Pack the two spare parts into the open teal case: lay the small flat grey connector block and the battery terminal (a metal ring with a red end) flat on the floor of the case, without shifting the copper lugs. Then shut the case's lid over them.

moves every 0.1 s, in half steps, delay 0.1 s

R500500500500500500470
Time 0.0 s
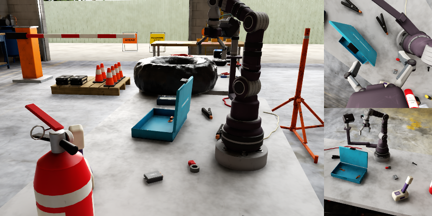C518 R549531506499599514575510434092e573501464

R492504495501494503500
R479512484499482509500
R460524470499466516500
R442536456499450523500
R428544442501440529500
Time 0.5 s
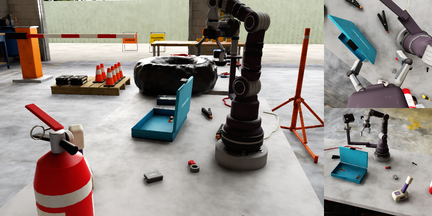C518 R546533505495599514579512440081e574501463

R420550435503432533500
R416554430505430534500
R413558428507428533500
R412560425510426533500
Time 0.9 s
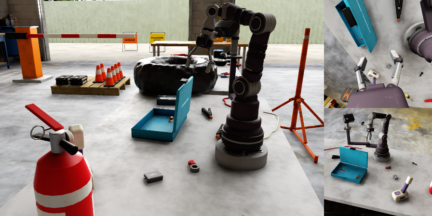C518 R535540496476597510591526468062e576502458

R414562424513426532500
R417566421515426529500
R420568421518426528500
R422570417522426526500
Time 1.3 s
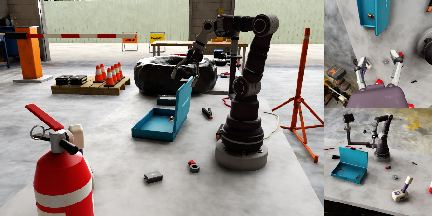C518 R521549484458591503591542506062e577503454

R425570417524428525500
R431572415528428523500
R433574415531428522500
R441576415534428521500
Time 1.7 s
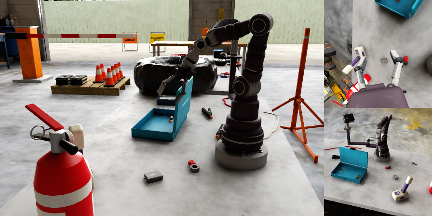C518 R509560472448585495576549544062e574502457

R446576413537430521500
R455578414538430522500
R464578415540432523500
R474578417539432525500
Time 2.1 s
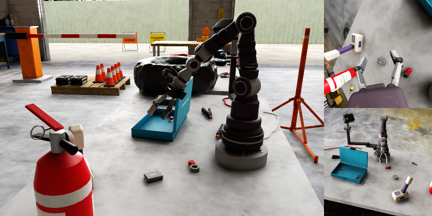C518 R500572459442581490549545575062e564502467

R486580422540434526500
R495580426542434527500
R506578431541434529500
R516576434541434529500
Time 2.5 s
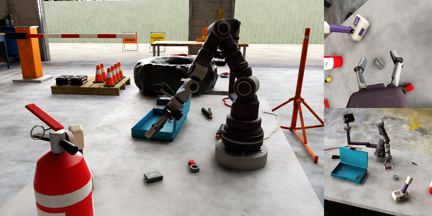C518 R497584448436575485514531594062e546509473

R524572440538434529500
R529566447533440526500e448558433
R527554458528450523500e480532397
R518536471520464517500e505512392
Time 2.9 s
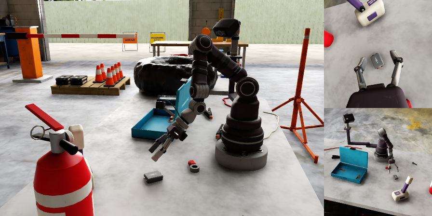C518 R499595438432569477478510597062e534520467

Re514502421
hold
hold
hold
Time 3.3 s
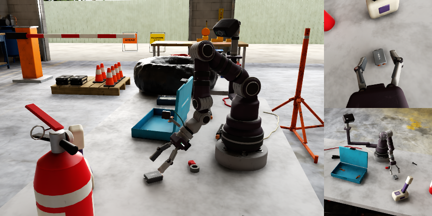C518 R502599435430566472463500593062e534521454

R501500498
hold
hold
R502504501
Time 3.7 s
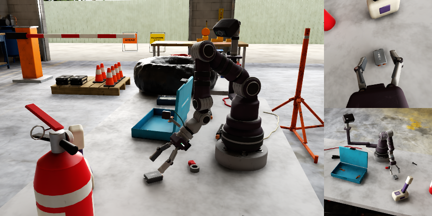C518 R502599434430566472463500593062e534521453

R508520503500498496500e511508460
R503520502500496496500e531514418
R497516498498492499500e545524391
R490510496499492502500e550536392
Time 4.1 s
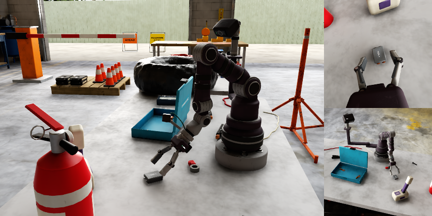C518 R503602435432568472462500592062e535522449

R487504494500490504500e547550404
R485512493500488504500e537564419
R485520493500488504488e524572440
R488524492
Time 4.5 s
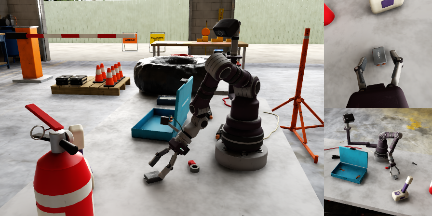C518 R501604434433567468457500590062e542528433

R492520495499494502460
R495514497500498500460
R496510500500498500460
R497506501500500500460
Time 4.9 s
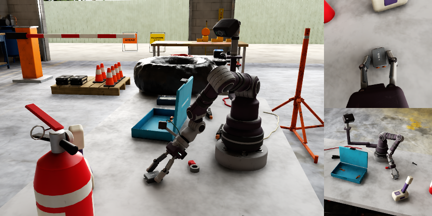C518 R500607433433566465454500589039e543536429

R500504500500500500464
hold
R500502500501500498500
R496490500504500493500
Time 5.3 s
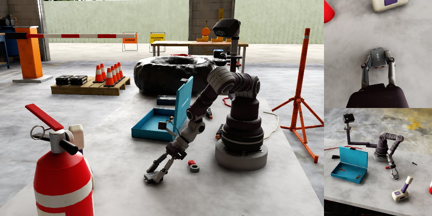C518 R500607433433566465454500589035e543536429

R494476498507500485500e517474499
R490458496512500477500e529458499
R490448494513500473500e532444506
R494458494511500479500e522450510
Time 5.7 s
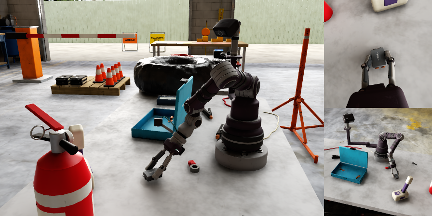C518 R498604433439572468454500589035e545533429

R497474498
R498488499
hold
R500498500501500498500
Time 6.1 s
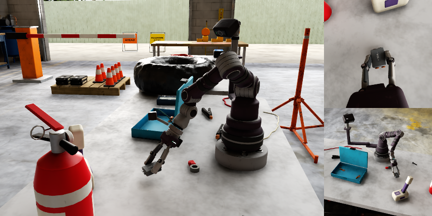C518 R498599432444578471454500589035e548527430

hold
hold
hold
R495498516497512501500
R491494532496526500500e492486516
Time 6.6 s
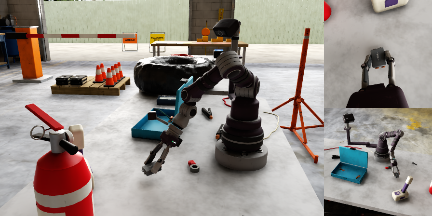C518 R498599432445578471454500589035e548527430

R485488561493544500500e487474527
R482484584493560500500e486464536
R480480606494572501500e486462544
R479478622499578502500e488466542
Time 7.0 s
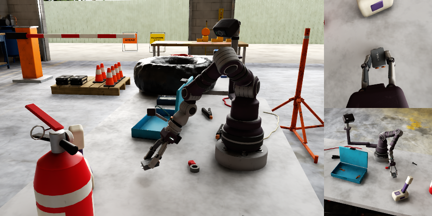C518 R496598439440577479470503595035e546524433

R482474633502580504500
R484474641507580504500
R488474646510580504500
R492476651511580505500
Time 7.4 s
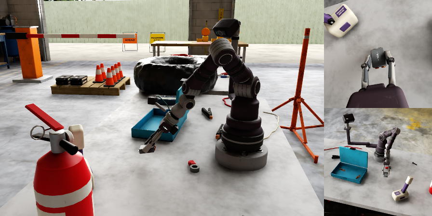C518 R493595458436577504511503599035e545519439

R495478653512580503500
R498480653515580502500
R500482652513580501500
R504482650513582501500
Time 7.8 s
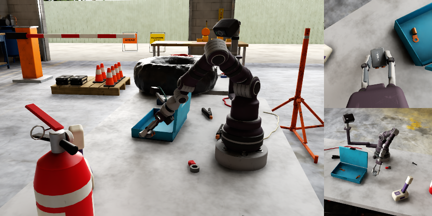C518 R492591481443575534550498587035e541520442

R507486649511582502500
R508488647511582502500
R510494648510580504500
R512502645508580505500
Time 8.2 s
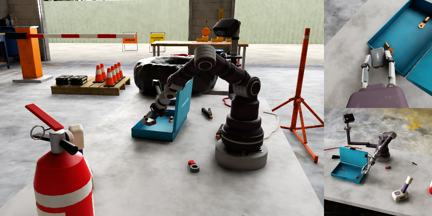C518 R493589504463572559581495558035e534525447

R513514639507576507500
R514526630508572510500
R515550611508560510500
R513570591506550509500
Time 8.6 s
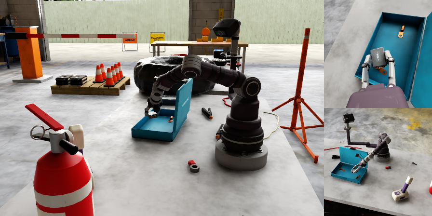C518 R494590525487569572598496521035e526534460

R509580560505534508500
R506578532
R504564512
R501548503500502500514
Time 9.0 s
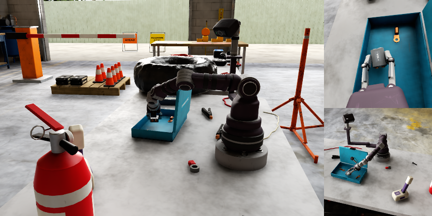C518 R496601537501566575600500499035e524546471

hold
hold
hold
hold
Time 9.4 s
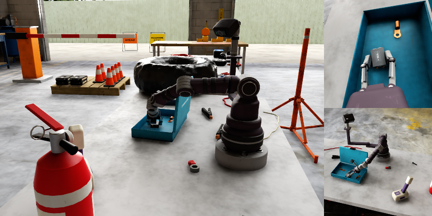C518 R496607537502566575600500498041e524551472

hold
hold
hold
R500478500
R500454496
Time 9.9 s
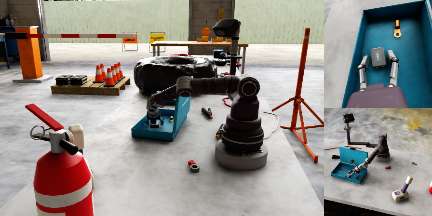C518 R496607537502566575600500498049e524551472

R498426473497498501500
R494412442496498502500
R494422406493496503500
R495440378491496504506
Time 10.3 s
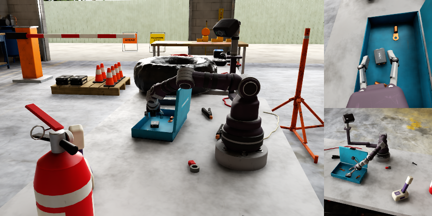C518 R495596533500567574600500499049e524543468

R498464361491494504500
R504480353491492504500
R513492349492490502500
R522500350491490499500
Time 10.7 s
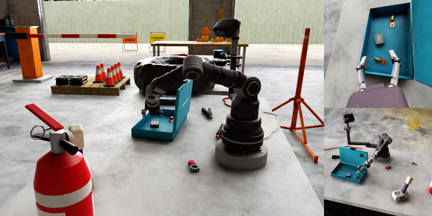C518 R495590512496570571600503503055e528533455

R535506352492488497500
R546510356493488496500
R559512360493486496500
R570514364494484494500
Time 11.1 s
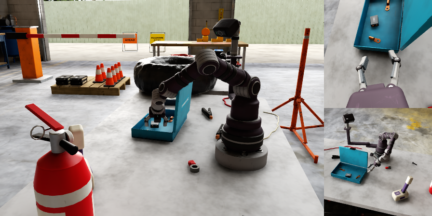C518 R500591490492573568600502509055e536527442

R577516369494482494500e567468462
R582518372495480492500e557468477
R587520375494478494500e548470488
R589520379494476494500e541476491
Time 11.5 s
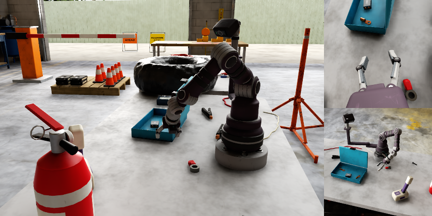C518 R511593470488575565598500518055e546522435

R591522380493474496500e535484489
R590522384492472497500e529494488
R582520401493474500500e522500488
R567518421493478500500e516504486
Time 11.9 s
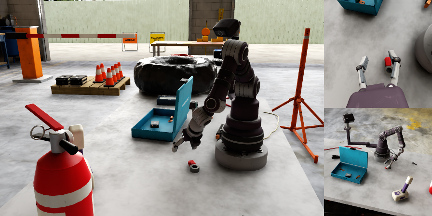C518 R524596451481577561595499532055e552519434

R544512450e508504491
hold
hold
R505502496
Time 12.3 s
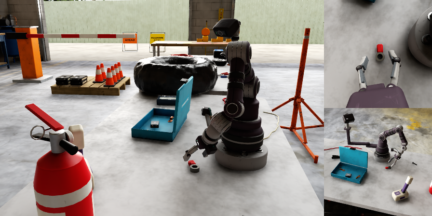C518 R531598443476579557592500539055e554520432

hold
hold
R497514501
R496530502e479524492
R495542504e471534489
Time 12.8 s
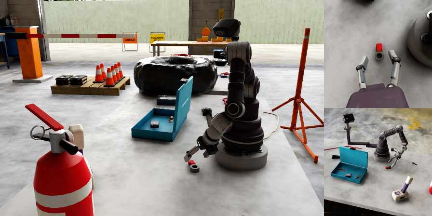C518 R531599443476579557592500539055e554520432

R495544504499500502488e468538491
R498538503e473532494
R498528503500498500460e478524498
R498518503500500500460e483516501
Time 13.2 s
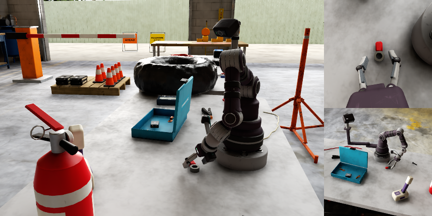C518 R531605444476579557592500539054e550525430

R499510502500500500460e487510501
R500506500500500500460
R500502500
hold
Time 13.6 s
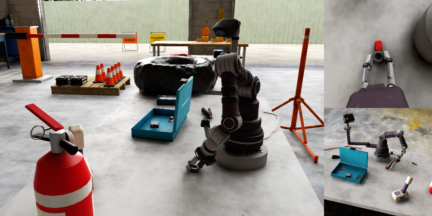C518 R531607444476579557592500539028e547527430

R500500500
R501488498
R502474497
R504456493e507466519
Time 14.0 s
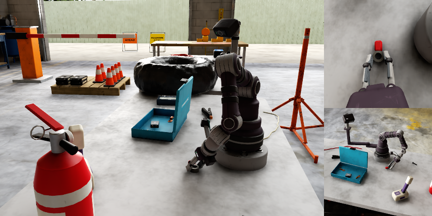C518 R531607444476579557592500539028e547527430

R503446492
R502456494500500500500
R502472497
hold
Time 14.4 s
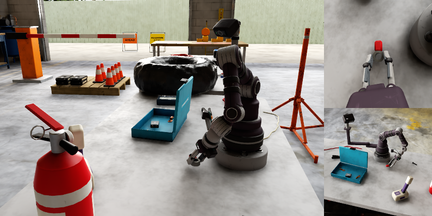C518 R531600443476579556592500539028e549522433

hold
hold
hold
R488496516501506498500
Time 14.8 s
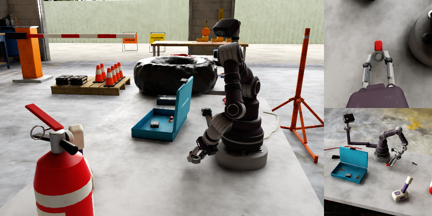C518 R531598443476579557592500539028e549521434

R471490534502512497500
R450482563503520495500
R432474587504528493500
R422470604503530495500
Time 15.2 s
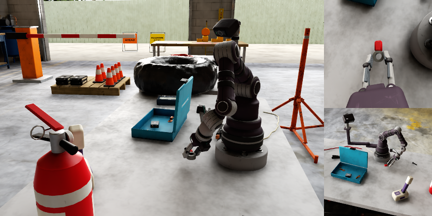C518 R527597448481579559594498533028e547520436

R418468614502532497500
R419468619501530498500
R422470623500530500500
R427472626499528502500
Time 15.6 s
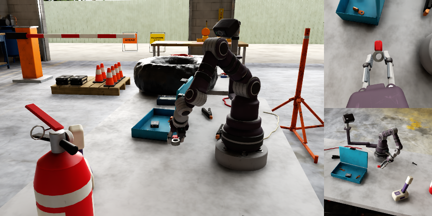C518 R514592465493579561598495517028e541518445

R431474631501526503500
R438476634502524504500
R447480639501524506500
R462486642501524506500
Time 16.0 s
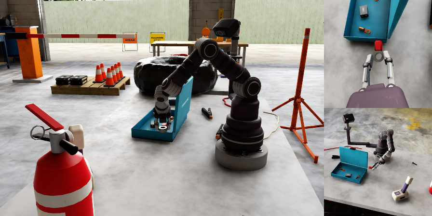C518 R504589485501579561600496503028e536519453

R479494645501526506500
R498510645502526504500
R512526641502528504500
R521554623502526504500
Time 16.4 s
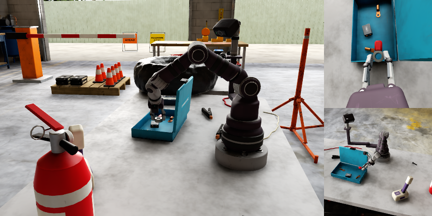C518 R501589507508579561599498489028e531523462

R522578599502522504500
R517586566
R511582535
R505564515
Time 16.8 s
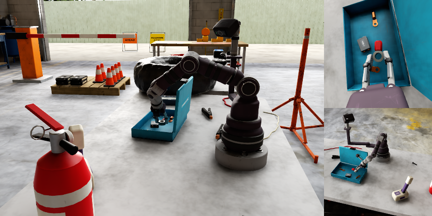C518 R504599522514579560598500478028e527531471

R502546504500502500514
R500526500
hold
hold
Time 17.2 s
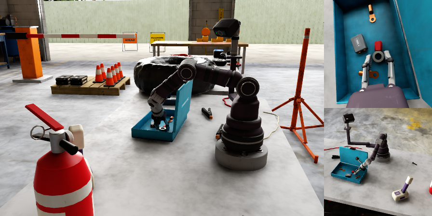C518 R504606523514578560597500477036e525537473

hold
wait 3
R500480500
R498458499
R494424491502498504500
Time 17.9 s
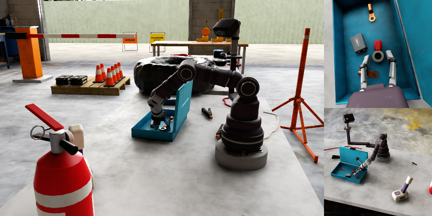C518 R504606523514579560597500477042e525538473

R486402477505498508500
R480390454506498516500
R472392432509498523507
R473402412512498529500e544428450
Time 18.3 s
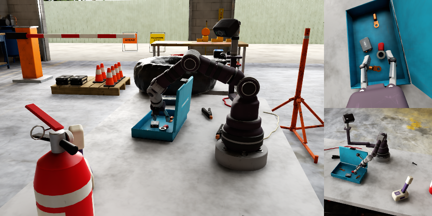C518 R502593520511578562597504478042e528528470

R477412398512498534500
R493420389509496534500
R509426385506492535500
R535432392506486532500
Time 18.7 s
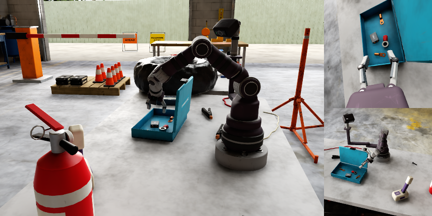C518 R499579506497575566596521480049e535517462

R556436408503480528500
R574442440504474519500
R579450472504470512500
R574460500506470506500
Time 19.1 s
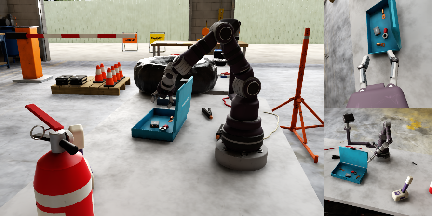C518 R505568491480572567593536489049e550507458

R561472515508474503500
R540484516
hold
hold
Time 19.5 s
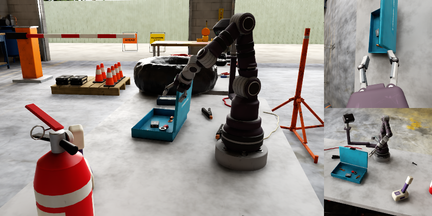C518 R515563491468569565592539504049e564502463

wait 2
R502500501
hold
R502500501500500500510
R506504513
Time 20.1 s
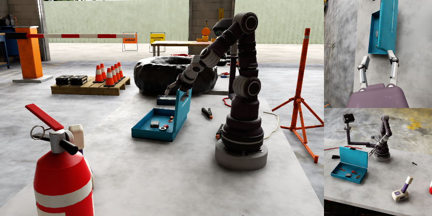C518 R517563492468568566592539505049e565502463

R510508530501498498500
R503512547502496494500
R491514558506492487500
R471512557510486478500
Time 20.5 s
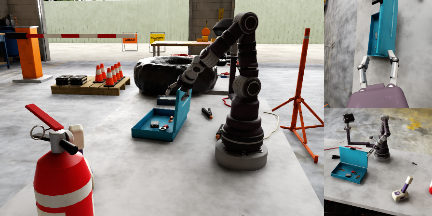C518 R517564496468569565593537506051e566502464

R453510548515480469500
R439512540516476463500
R436514533519472460500
R438518530517472459500
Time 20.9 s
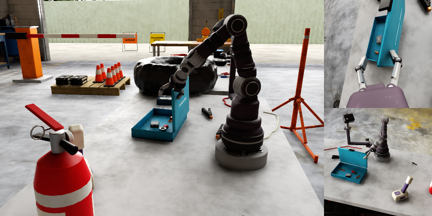C518 R511566504473569567596521517059e558503464

R442522525517470459500
R447524521515470458500
R450526518515470458500
R454528516512470458500
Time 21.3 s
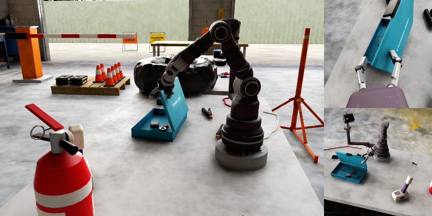C518 R502569508478568569595498532059e547508463

R457530515512470458497
R461532513512470458500
R463534510511468457494
R466536509510468459500
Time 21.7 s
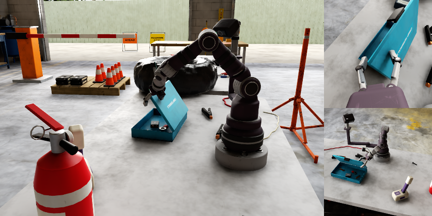C518 R495574510482568571585475546054e539514462

R467536507510470459500
R468538506508470458500
R471538505508470458494
R475540503508470458500e469554482
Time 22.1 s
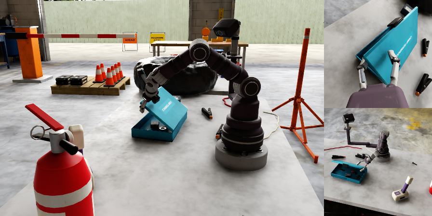C518 R490579511487568572569455556052e533521461

R476542501508470458495e473556478
R478542500508468458500e476556478
R479538499507468459500e480554483
R484534499504470464500e486546484
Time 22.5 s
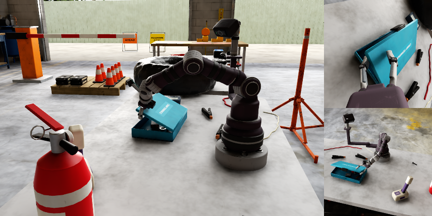C518 R487586512490568573547439564045e528529459

R488530497503474469500e490540486
R492524497502478475500e492532490
R493520496502480478500e494526491
R492516490503478476500e496522488
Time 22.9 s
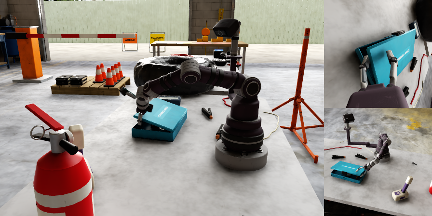C518 R485590511492568573528432567045e526536457

R490512482503476473500e499522483
R488512474501480479500e500522481
R490514470
R493512477
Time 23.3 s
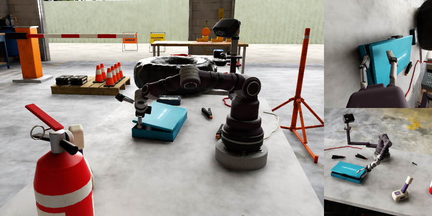C518 R483592509492568573511428569045e526540455

hold
hold
R499502497
hold
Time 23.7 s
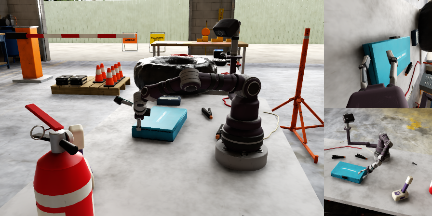C518 R483594506492569572509428569045e526541453

hold
R500482493
R501462487500500500540
R503434476500500500540e514470474
R505414470500500500540
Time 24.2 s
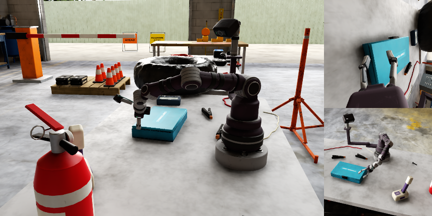C518 R483591505492569572509428569046e526540452

R505400463500500500540
R505398463500500500537
R504412467e519466486
R504430474e513478491
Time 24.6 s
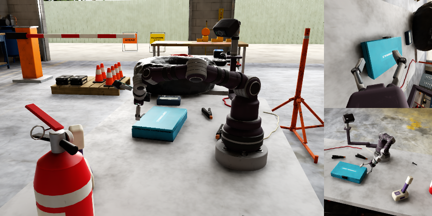C518 R483576500491569572509428569076e529533448

R502456485
R503476492
hold
hold
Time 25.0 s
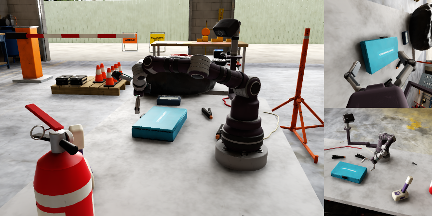C518 R484569497491569572509428569092e531531447

hold
hold
hold
hold
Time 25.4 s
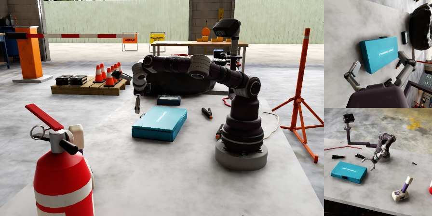C518 R484569497492569572509428569092e531531447

hold
hold
hold
hold
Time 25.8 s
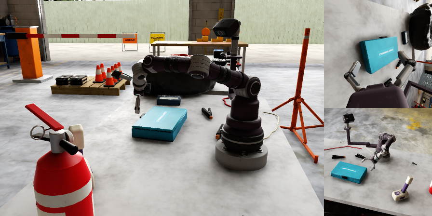C518 R484569497492569572509428569092e531531447

done
